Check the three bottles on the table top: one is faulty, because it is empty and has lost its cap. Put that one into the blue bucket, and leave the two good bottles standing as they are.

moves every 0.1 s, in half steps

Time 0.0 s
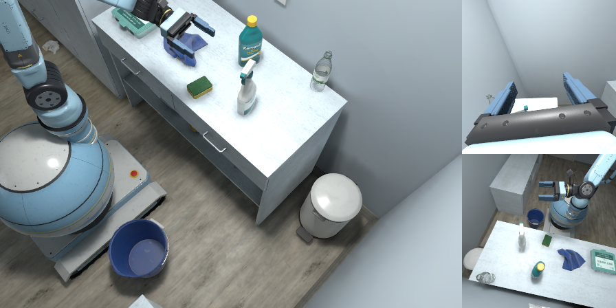C563 R481719456580514442441503419094e348646460

R500498500
R508502504501498502500
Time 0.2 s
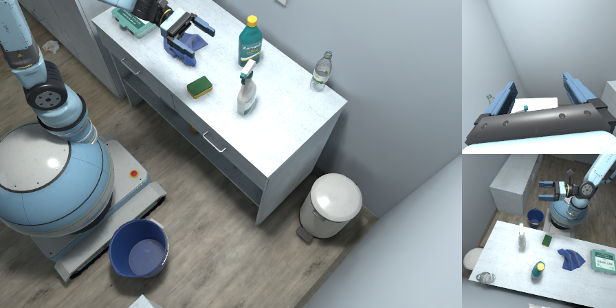C563 R481719456580514442441503419094e348646460

R521506509501496504500
R542514516503494509500
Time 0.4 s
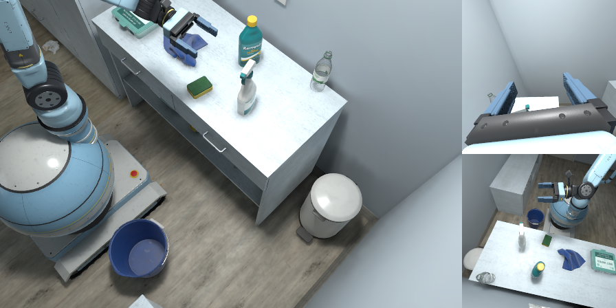C563 R483719457581516443442503418094e350646461

R563520526505490513500
R579526535504486518500
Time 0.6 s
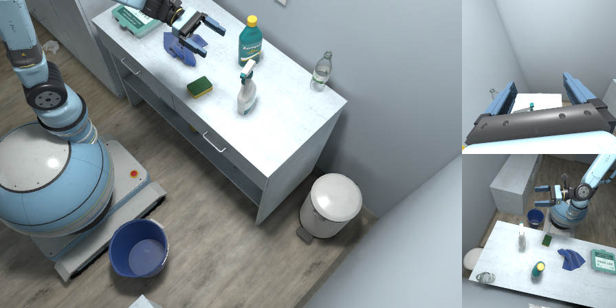C563 R492723461582522447446501416094e355647463

R587530540505484519500
R592534543507484519500
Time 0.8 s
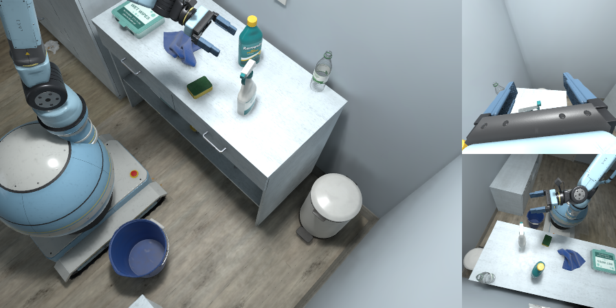C563 R502726465583529452451499413094e362648466

R592534543507482519500
R592532543507482519500
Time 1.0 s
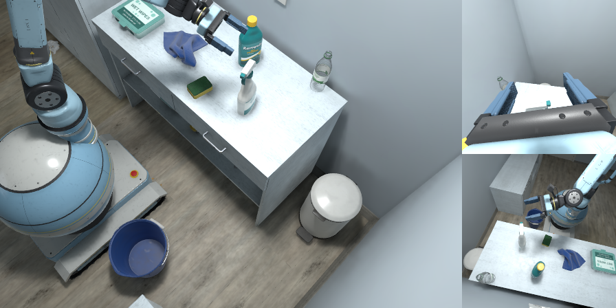C563 R509729468583534457455498411094e369650468

R591530543507484519493
R591532545505484519500
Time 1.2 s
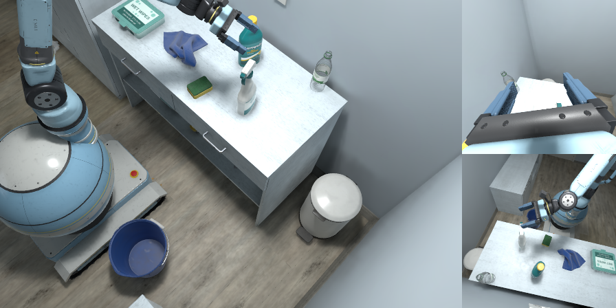C563 R521734474583542463461497408094e377653471

R592532543505484519486
R592532541507484519500
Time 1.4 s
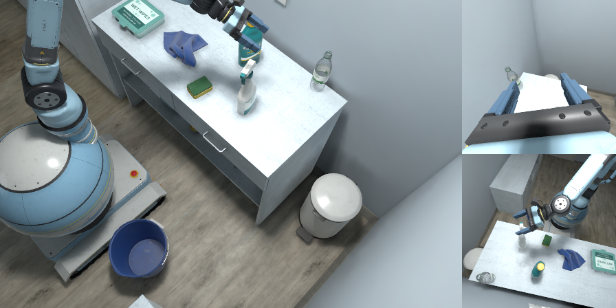C563 R529737478582547467465495406084e385656473

R592532541506484517489
R592532541506484517500
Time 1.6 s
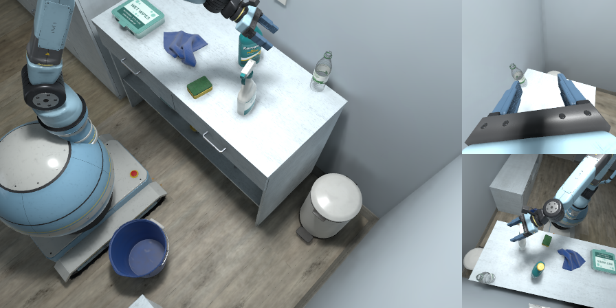C563 R538740482580553473470496405073e394661474

R592534543506484517495
R591534539506484517500e596558467
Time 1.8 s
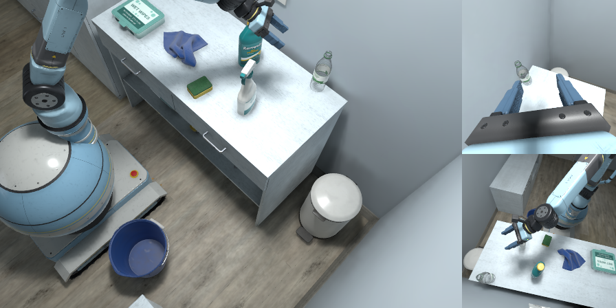C563 R551745488577560480477496403068e404666473

R589536540506484517500
R590536537506486517500
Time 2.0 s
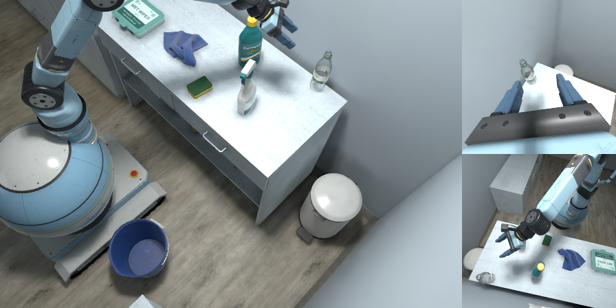C563 R560749492574566485483496402068e414673469

R591538539506486515500
R589544533506486515500
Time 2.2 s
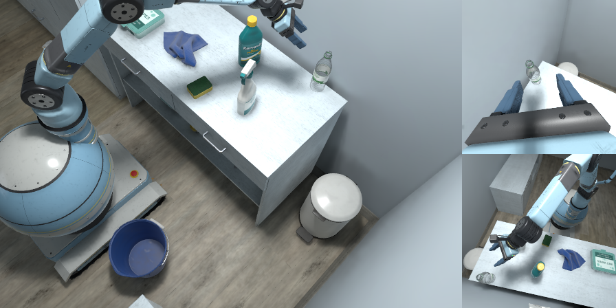C563 R570754496570570489488497401068e425682466

R586546530506486515500
R579548522504488511500
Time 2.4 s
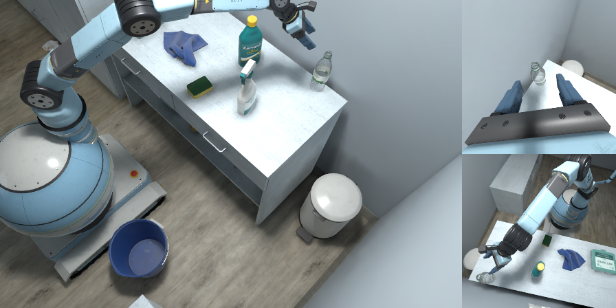C563 R577758498567574493492498400068e435693464

R563544515505492509500
R543534508504494505500
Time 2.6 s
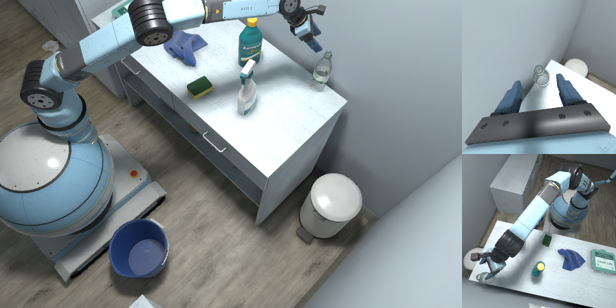C563 R585764501564577497495500400068e442704465

R528524500
R515512499
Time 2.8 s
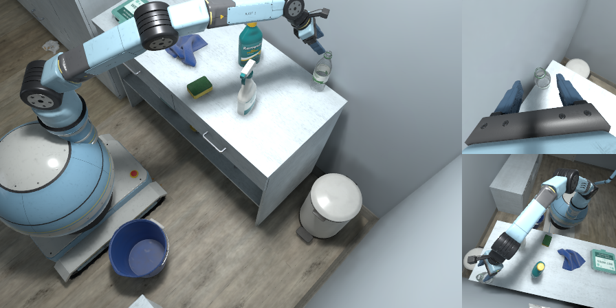C563 R588767500564577498496500400068e446709465

R504502500
hold
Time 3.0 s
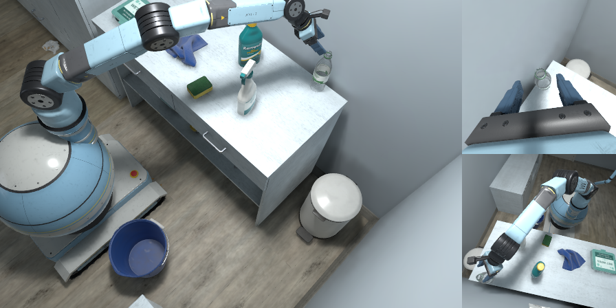C563 R588767501564577498496500400068e446710465

hold
hold
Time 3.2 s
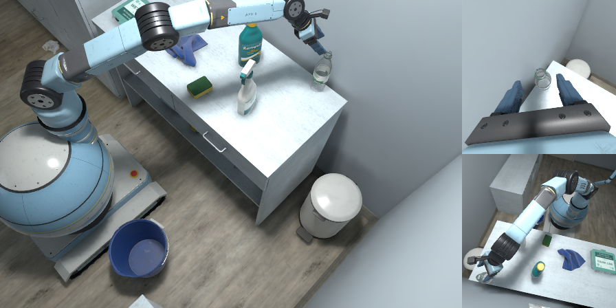C563 R588767501564577498496500400068e446710465

hold
hold
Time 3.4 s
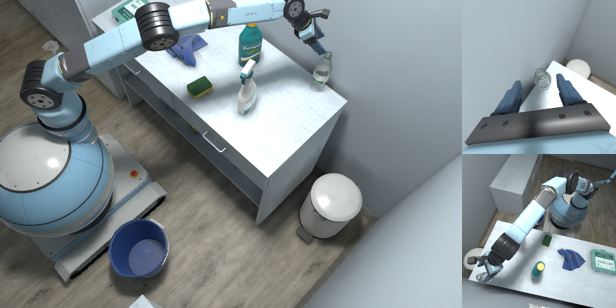C563 R588767501564577498496500400068e446710465

R497494499
hold
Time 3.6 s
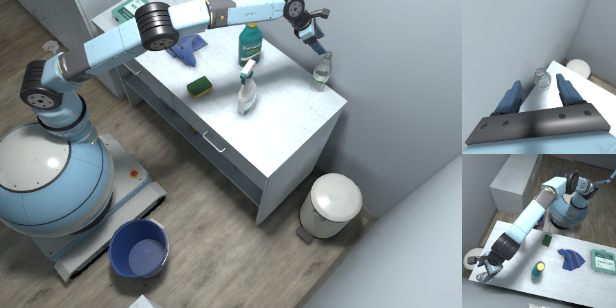C563 R588767501564577498496500400068e446710465

R499494498
hold
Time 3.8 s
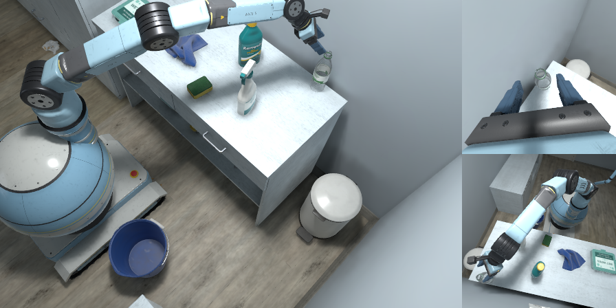C563 R588767501564577498496500400068e446710465

hold
hold
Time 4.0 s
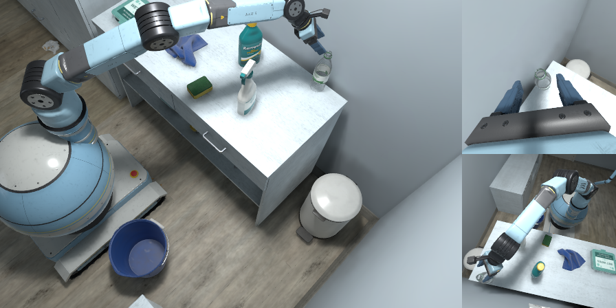C563 R588767501564577498496500400068e446710465

R506504500
R513512500
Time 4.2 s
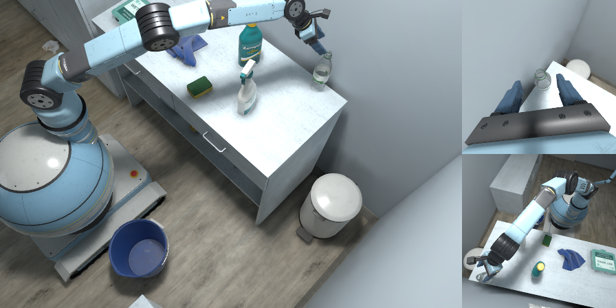C563 R589768501564577498496500400068e446711465

R523524498
R530528495500500500486
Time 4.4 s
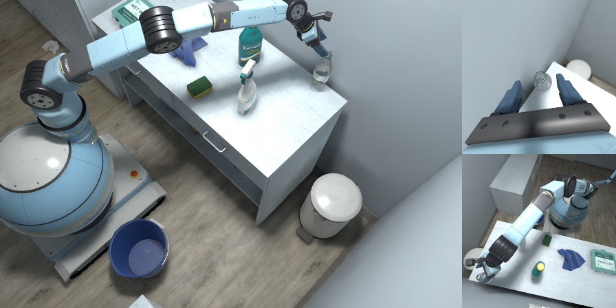C563 R592770500564577498496500400068e448714466

R535536496
R533534496500500500460
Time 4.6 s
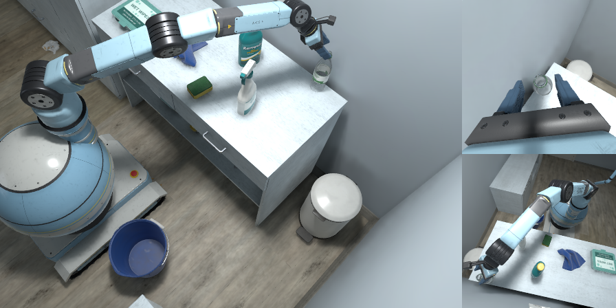C563 R595775500564577498496500400058e451721468

R529528498499500498460
R523524498499500498460
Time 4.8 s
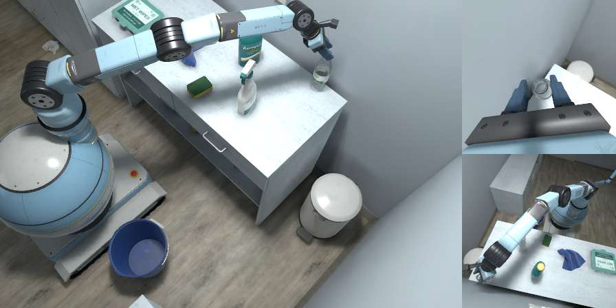C563 R598778500564577498496500400040e454728469

R515516499500502500460
R509508497500502500465
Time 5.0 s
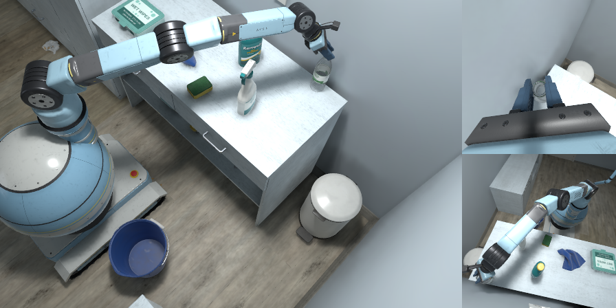C563 R600780500564577497495500400026e455732471

R504502499
hold
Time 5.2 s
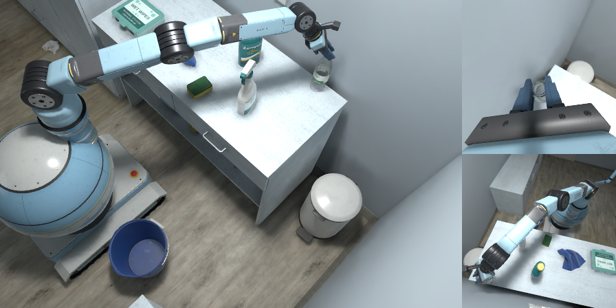C563 R600780500564577497495500400025e455734471

hold
R497490497
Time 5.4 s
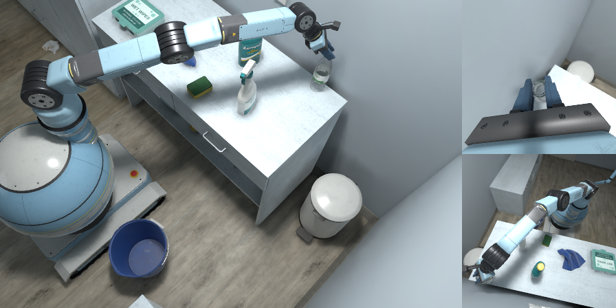C563 R600780500564577497495500400025e455734471

R491476493
R476458481
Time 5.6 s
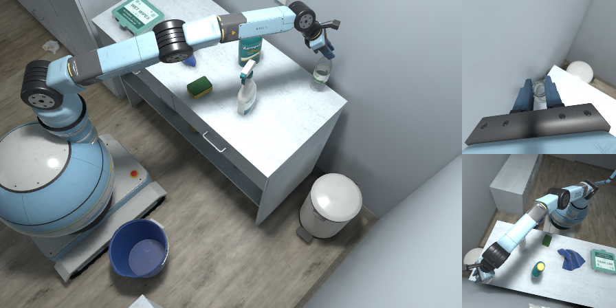C563 R599777499564577497495500400025e455731471

R459448470500502500500
R445444454500506500500
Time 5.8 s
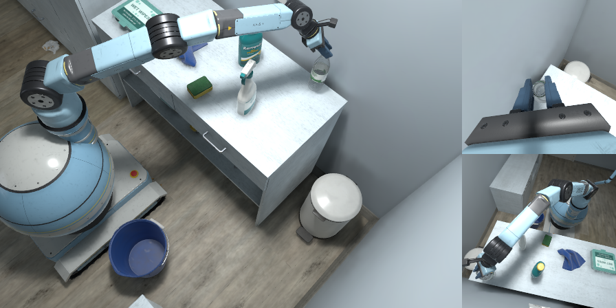C563 R594772495565576496494500400025e451721466

R435450445500508500500
R430458438501510502500
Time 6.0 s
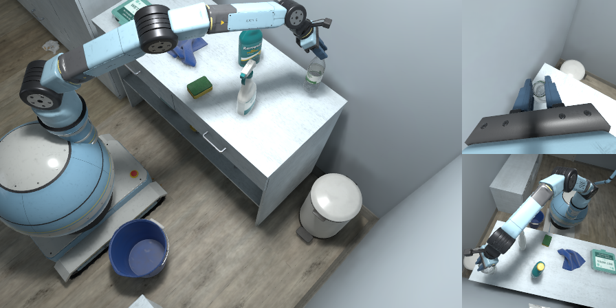C563 R587767489565576494491500400025e446709462

R430464438501510502500
R444474446501510502500
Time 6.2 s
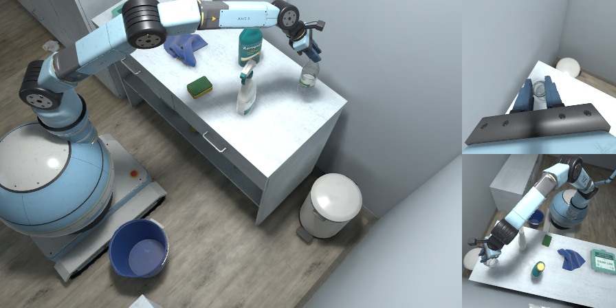C563 R582765484564576492488500401025e439699457

R458482462500508500500
R478492480
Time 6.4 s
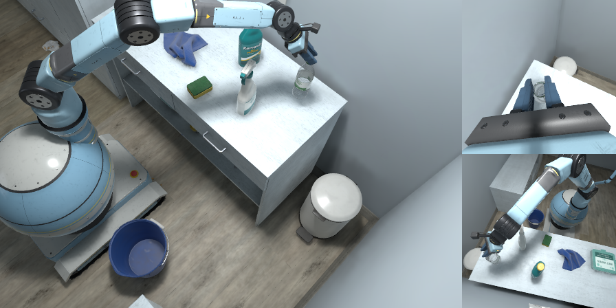C563 R577763479564576490485500401024e435693456

hold
hold
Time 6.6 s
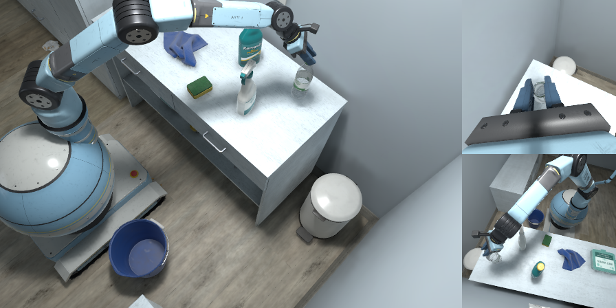C563 R576763479564576490485500401024e435692456

hold
hold
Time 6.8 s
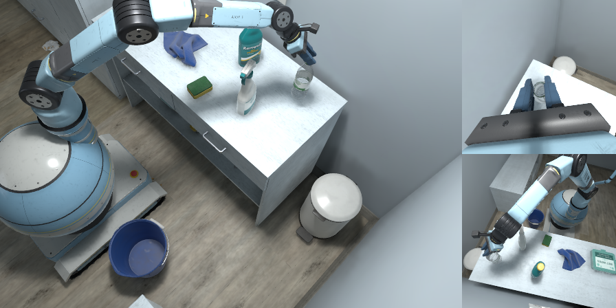C563 R576763479564576490485500401024e435692456

R487492488500502500500
R473486474500506500500e479476484
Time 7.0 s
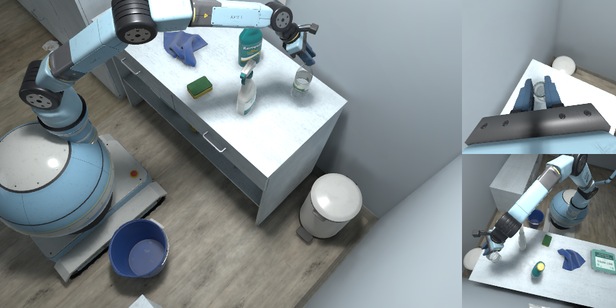C563 R575762477564576489483500401024e434691455

R451480454500510500500e461456480
R435482439501514502500
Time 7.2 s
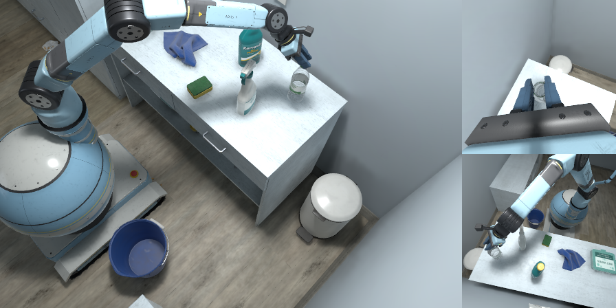C563 R569761472563576487479500402024e430687453

R420476427500516500500
R416480422501518502500
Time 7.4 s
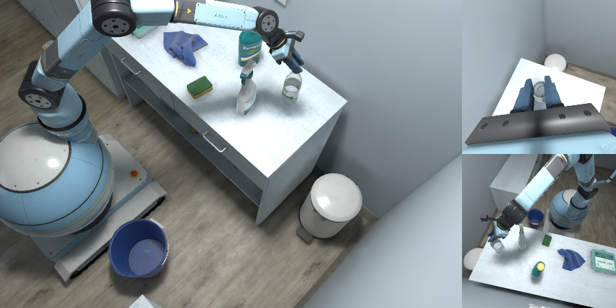C563 R563759467563576484475500403024e423680452

R413482419501520502500
R410484418499522503500
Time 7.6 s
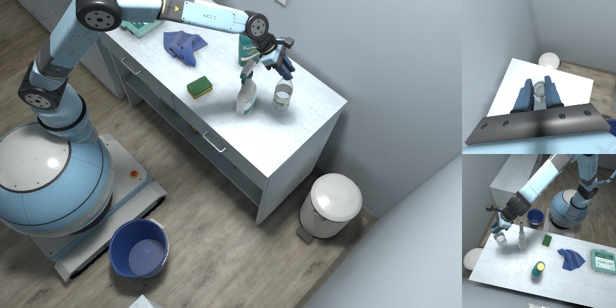C563 R551757456561577479466500406024e416673450

R410486422498522501500
R410490422500524500500
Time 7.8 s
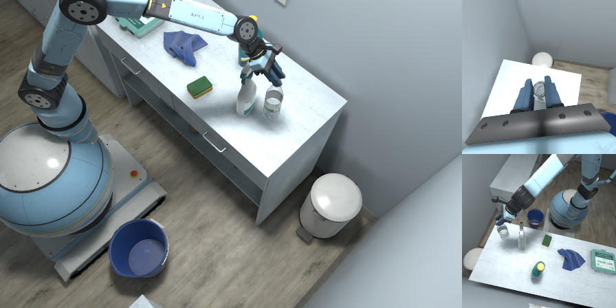C563 R542756448559576473459500409024e408668450

R409496421500524500500
R409500421501522502500
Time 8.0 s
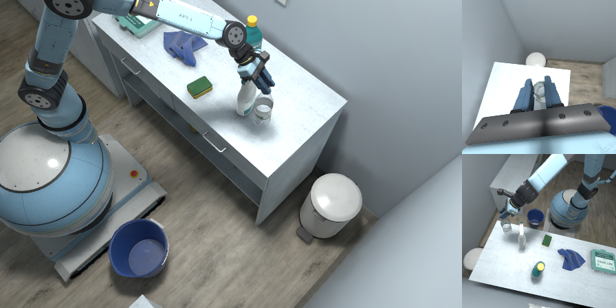C563 R535756441557576470453500412024e401663451

R408506425501522502500
R407510426498524501500
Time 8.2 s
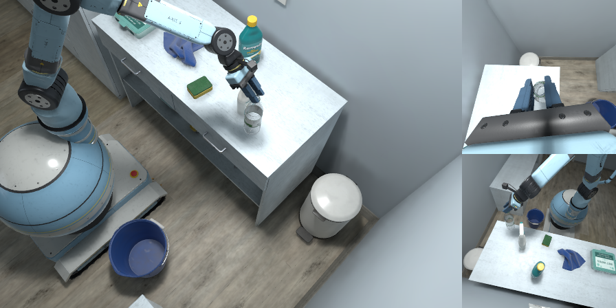C563 R525757433554577466446501416024e395660451

R407518428498522501500
R408526429501522502500
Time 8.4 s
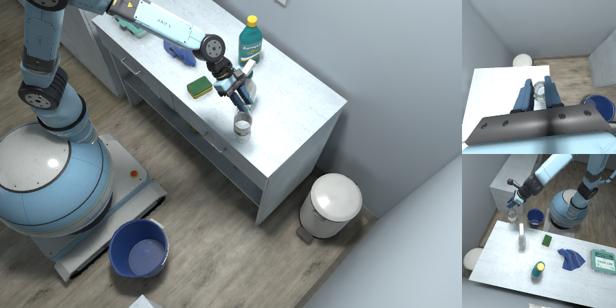C563 R513759424551576460438500422024e389657451

R411536432501522502500
R413544436500520500500
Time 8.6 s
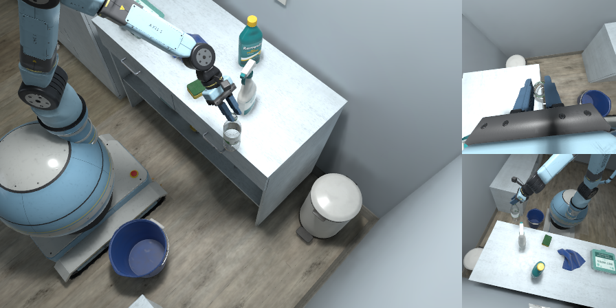C563 R503764417547577456432500427024e386655452

R414554440500518500500
R415558444500518500500
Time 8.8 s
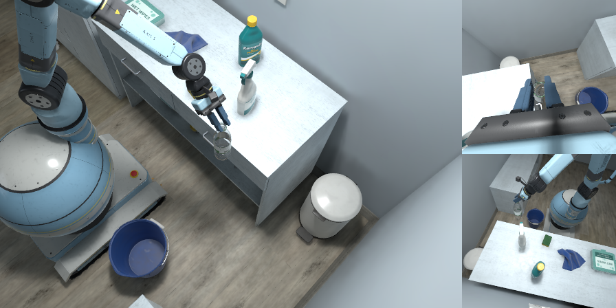C563 R494770410545576453427501431024e384654452

R421566448501516502500e505502496
R424572449501514502500e515506494
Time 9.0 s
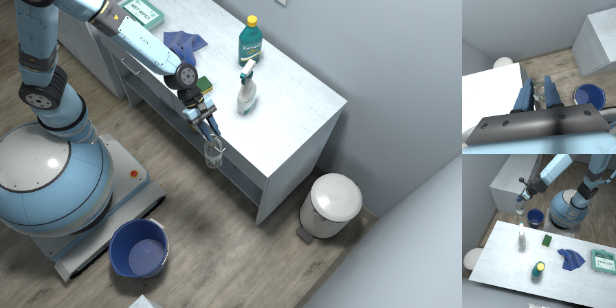C563 R488775406543577452424501435024e384654452

R424576451498514501500e525510499
R427580457498514501500
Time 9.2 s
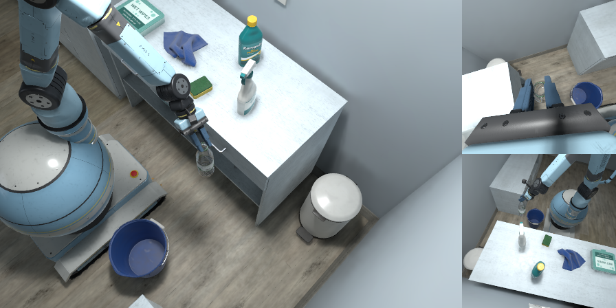C563 R478786400539576449421500439024e386655452

R431582457500514500500
R433584457500512500500
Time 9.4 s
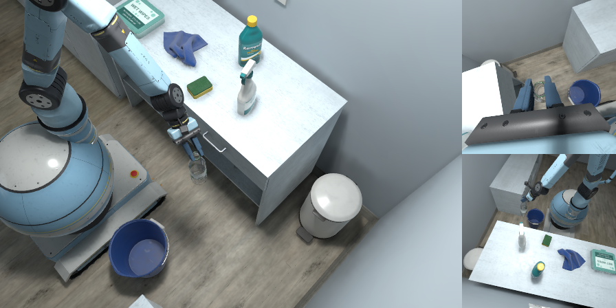C563 R473793396537576447418500442024e391658451

R432584459500512500500
R434586460500514500500
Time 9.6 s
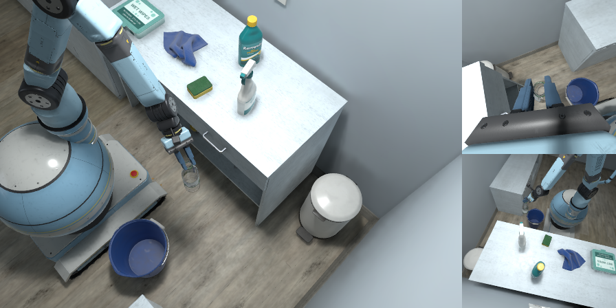C563 R466802392535576446416500446024e396660448

R436588460500514500500
R437588461500514500500
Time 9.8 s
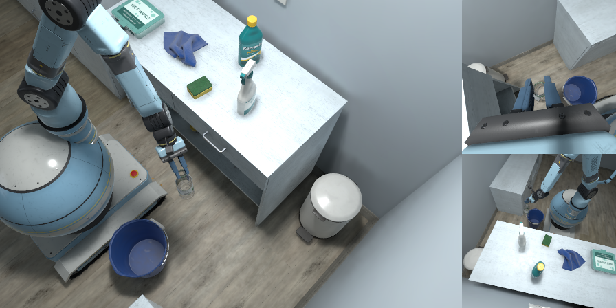C563 R457814386531576443413500452024e402665443

R435588462502514499500
R437588463502514499500
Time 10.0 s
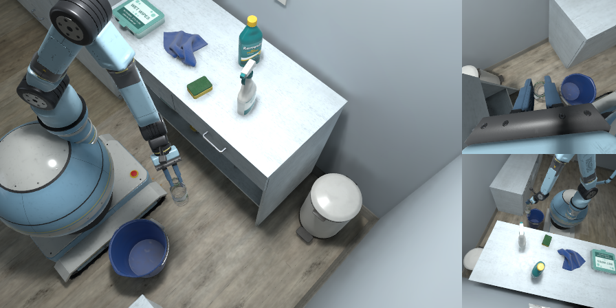C563 R452821384529576442411500455024e408670435

R437590461500514500500
R437590463500514500500
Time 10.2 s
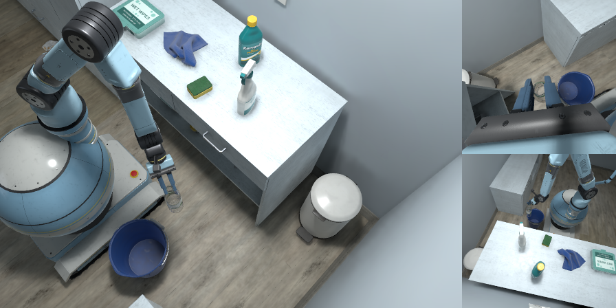C563 R444834378525576441408500461024e415677427

R437590463500514500500
R438590465500514500500
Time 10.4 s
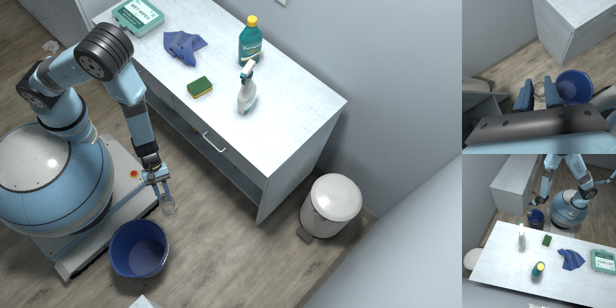C563 R439841376523576440407500465024e420685419

R438592465500514500500
R438592465500514500500
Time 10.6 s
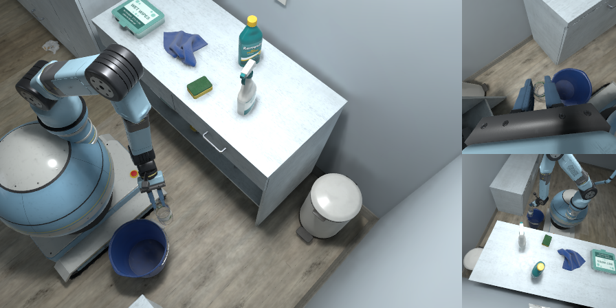C563 R431853371519576438404500471024e425695410

R437590463501516502500
R438590465501516502500
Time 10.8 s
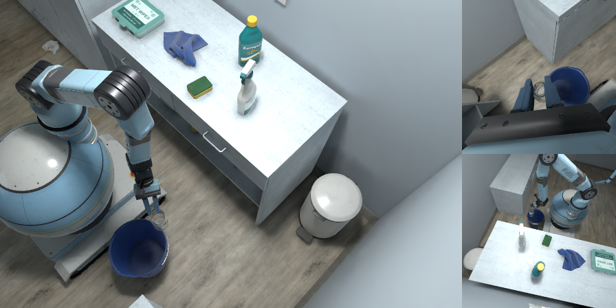C563 R424863367515577438403500476024e429705402

R440592465500516500500
R440592465500516500500
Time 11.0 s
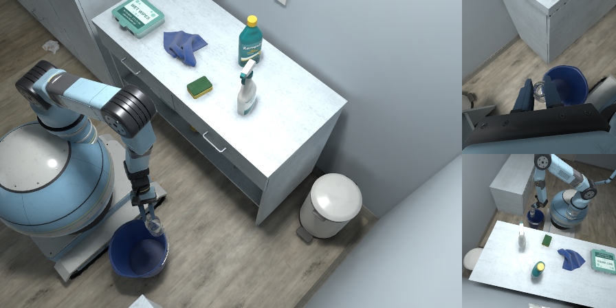C563 R418874363511576437402500482024e431717394

R441592466500516500500
R443594466500514500500e495608429
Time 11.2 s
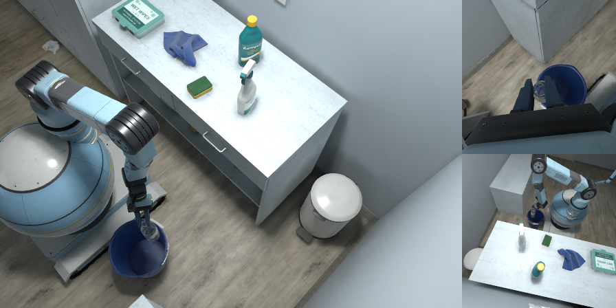C563 R413881361508576436401500487024e432728387

R445596467500514500500
R449596465500514500500
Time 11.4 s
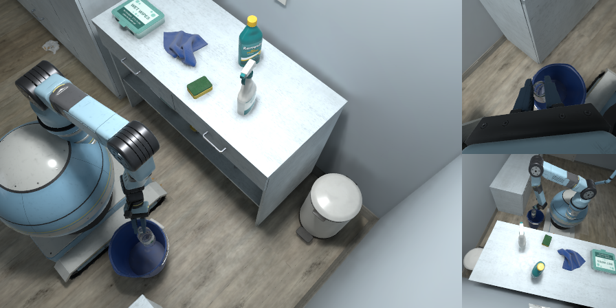C563 R406894356504576436400500493024e431740380

R453596466500514500500
R453598464500514500500
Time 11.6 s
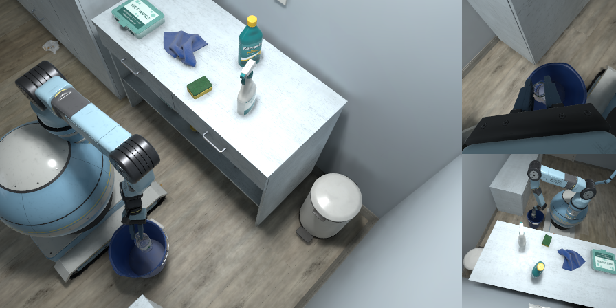C563 R401905352501576435400500498024e430751375

R458600466500512500500
R463602469500510500500
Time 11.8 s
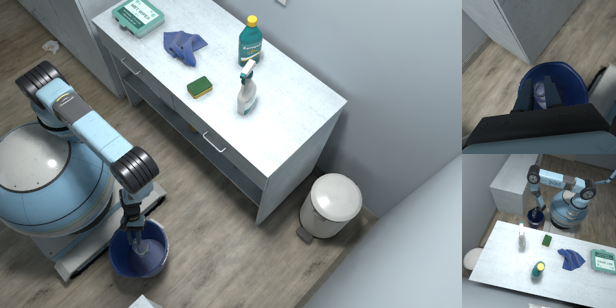C563 R397916348498576435400500503024e428762371

R471604472502510499500
R474606475502508499500e472604476
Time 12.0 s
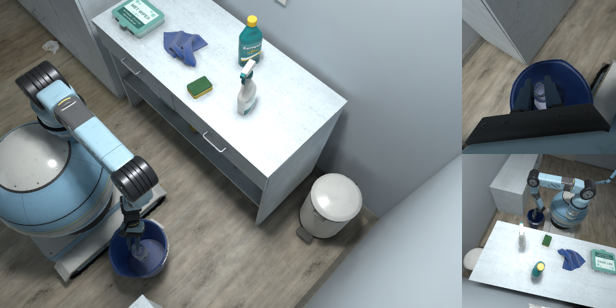C563 R394928345496577436400500506024e426773368

R480608480500506500500e473608484
R484610485500504500500
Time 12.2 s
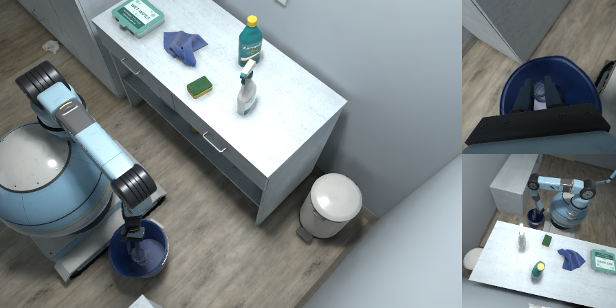C563 R392940343494576436400499508024e423785366

R490606491
R493596494499502498500
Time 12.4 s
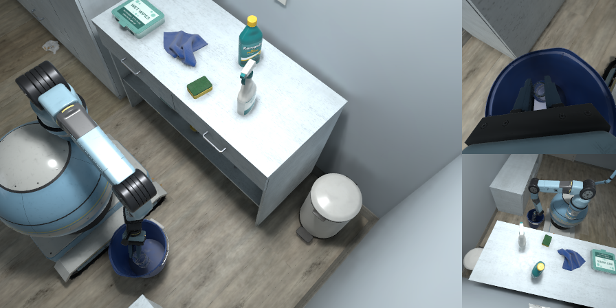C563 R391951342494577436400500509024e421796367

R496580495
R497562499
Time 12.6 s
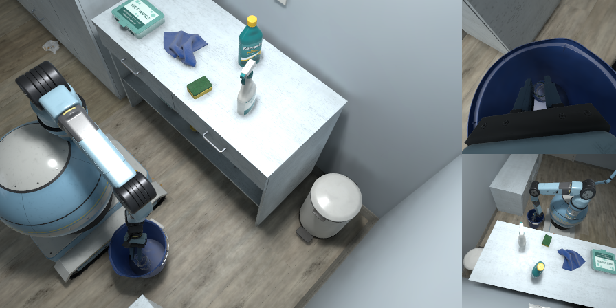C563 R391959342494576436400500510024e419805368

R500542500
R500526500
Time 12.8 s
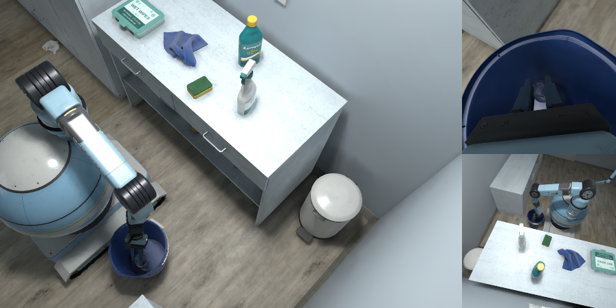C563 R391963342494576436400500510024e418810370

R500512500
hold
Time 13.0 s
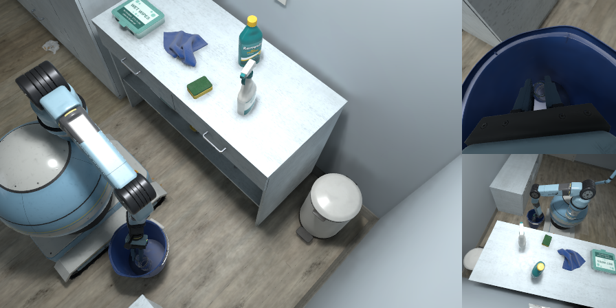C563 R391965342494576436400500510024e418812370

hold
hold
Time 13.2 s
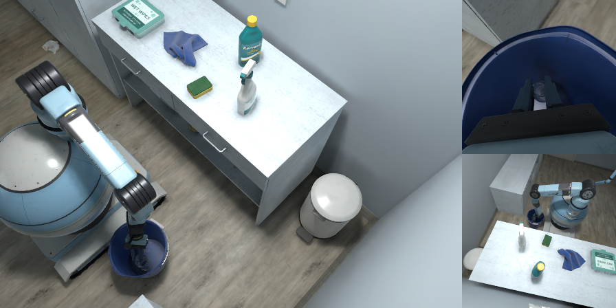C563 R391965342494576436400500509024e418812370

hold
hold
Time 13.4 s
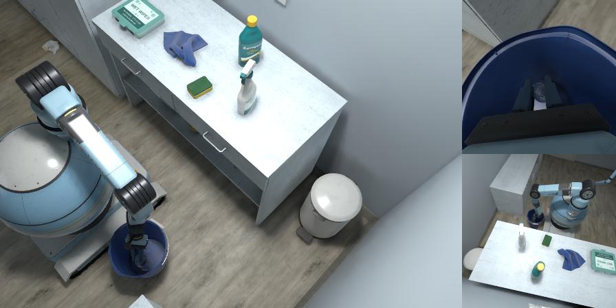C563 R391965342494576436400500509024e418811370

R502498499
hold
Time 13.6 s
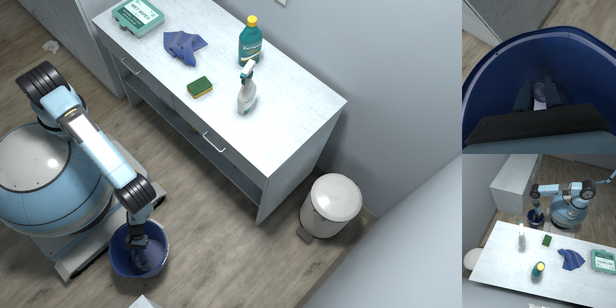C563 R391965342494576436400500509024e418811370

hold
hold
R500500500
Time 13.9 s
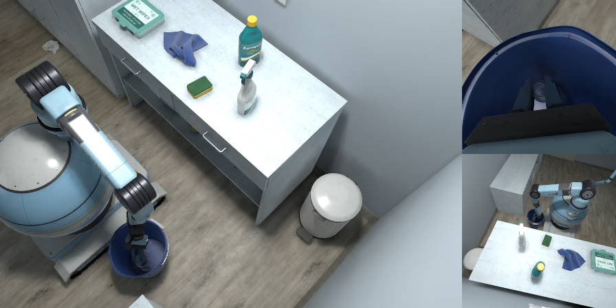C563 R391965342494576436400500509024e418811370

R500504500
R500508500e492508496
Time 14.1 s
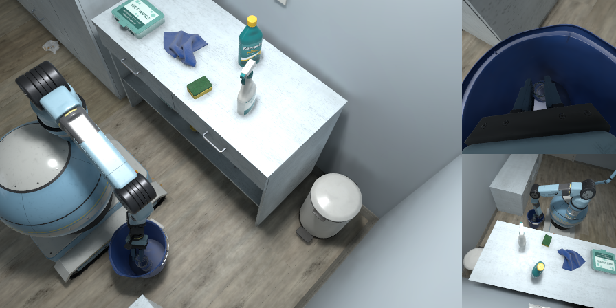C563 R391965342494576436400500510024e418812370

R500510500
R498510501
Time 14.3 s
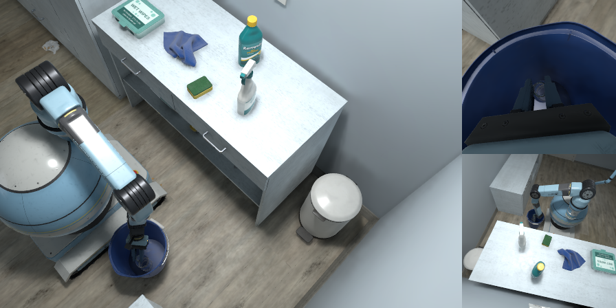C563 R391966342494576436400500510024e417813370

R498508501
R500498500
hold
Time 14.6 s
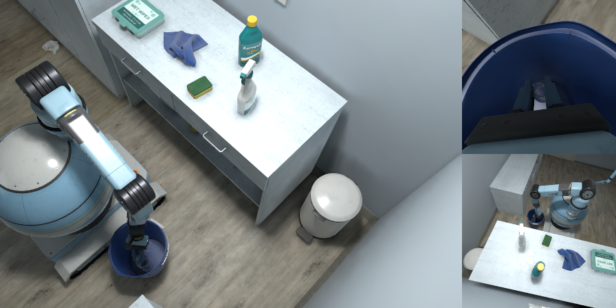C563 R391967342494576435400500509024e417813370

hold
hold
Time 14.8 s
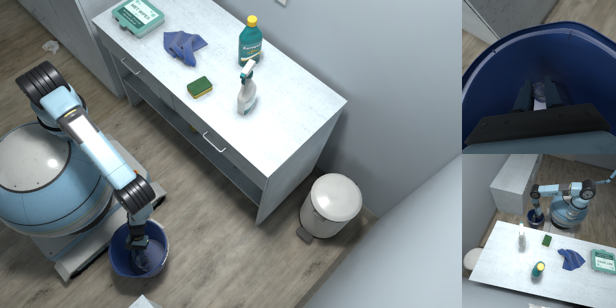C563 R391967342494576436400500509024e417813370

hold
hold
R498498501500500500523
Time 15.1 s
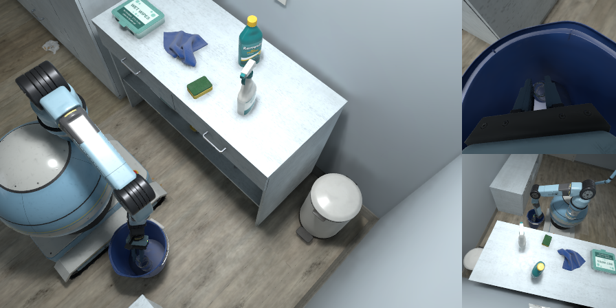C563 R391967342494576436400500509024e417813370

hold
hold
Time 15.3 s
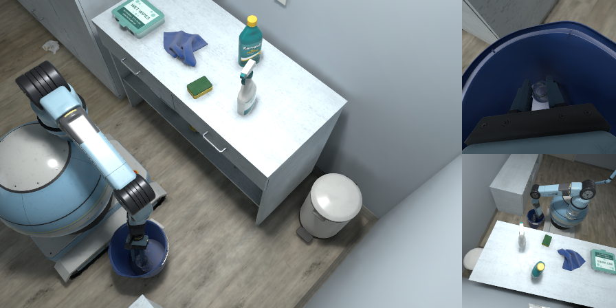C563 R391967342494576436400500509035e417813370

hold
hold
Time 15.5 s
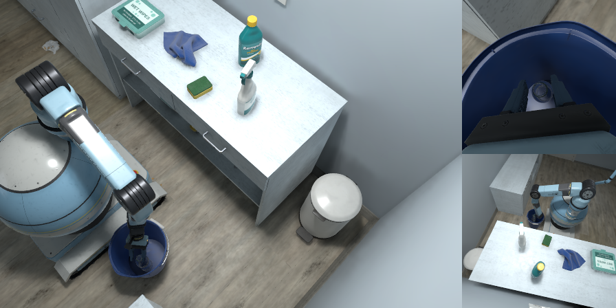C563 R391967342494576436400500509047e417813370

hold
R501496502500500500516
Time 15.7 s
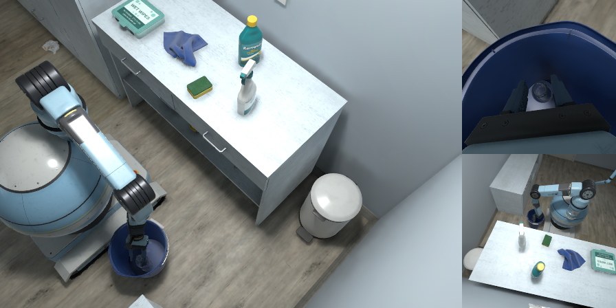C563 R391967342494576436400500509047e417813370

R501490508
R501478515500500500523
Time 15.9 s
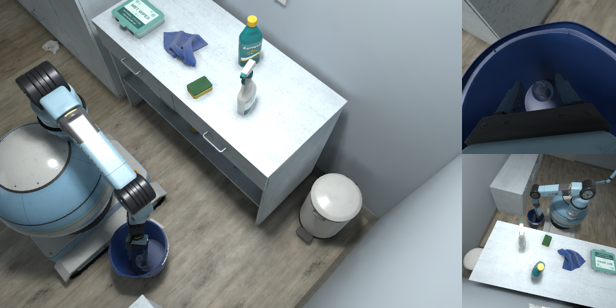C563 R391965343494576436400500509068e417813370

R502464523
R504448528500500500522
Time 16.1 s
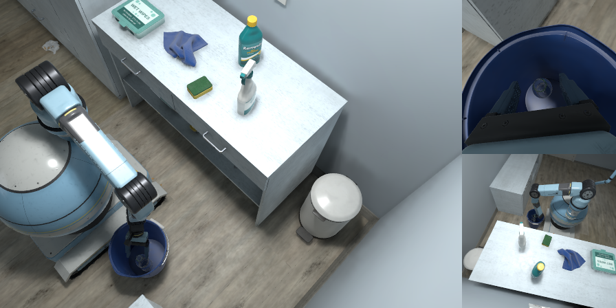C563 R391961346494576436400500509083e419810370

R505432532
R503420531e521430494
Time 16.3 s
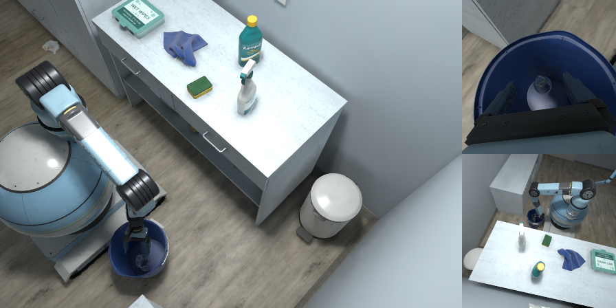C563 R392954349494576436400500509094e422804370

R502414529
R501412525
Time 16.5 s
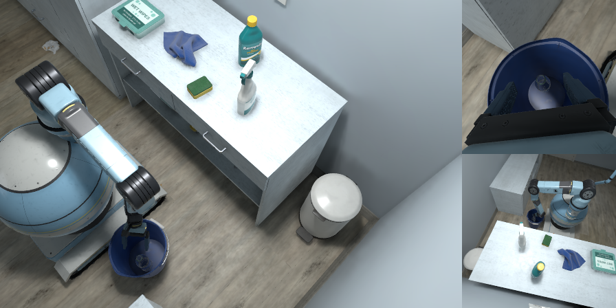C563 R392944352494576436400500509094e424796370

R503410520
R502412516
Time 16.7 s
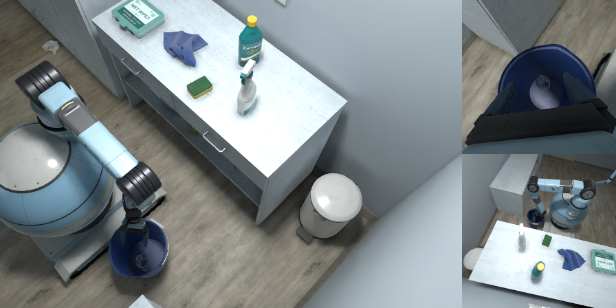C563 R392937354494576436400500509094e426788370

R502418512e508424497
R501428508
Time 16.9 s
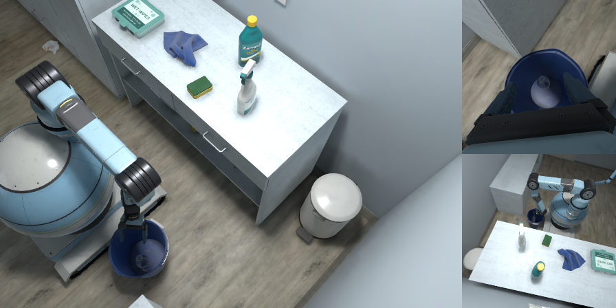C563 R392927356494576436400501509094e427780370

R500446504
R500466504
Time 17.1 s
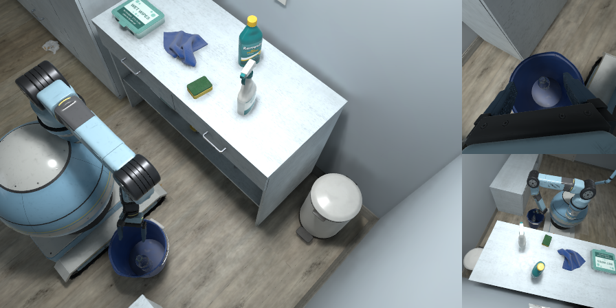C563 R392922356494576436400500509094e427774370

R498484501
hold
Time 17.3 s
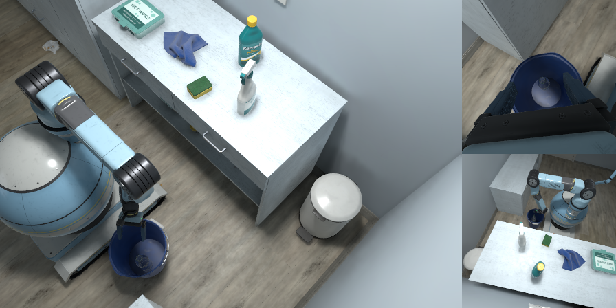C563 R392921356494576436400500509094e428772370

R500498500
hold
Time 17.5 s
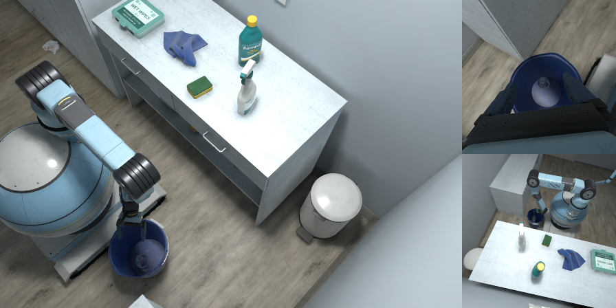C563 R392921356494576436400500509094e428772370

hold
hold
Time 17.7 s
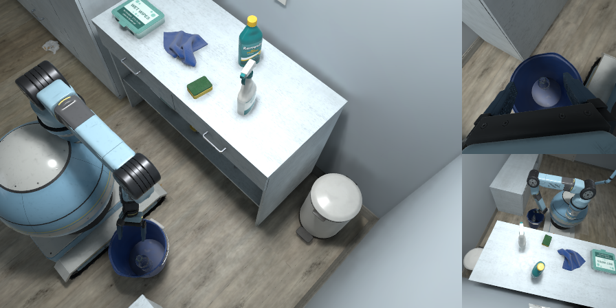C563 R392921356494576436400500509094e428772370

hold
hold
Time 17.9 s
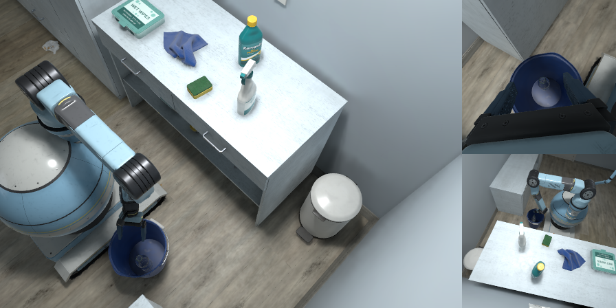C563 R392921356494576436400500509094e428772370

hold
hold
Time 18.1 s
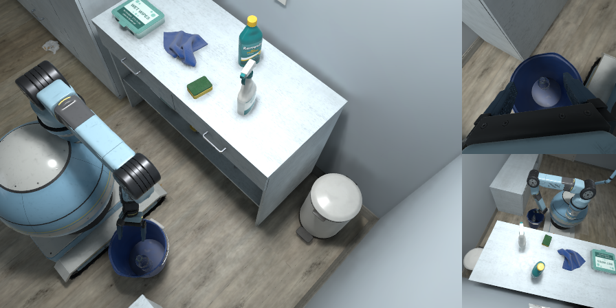C563 R392921356494576436400500509094e428772370

done
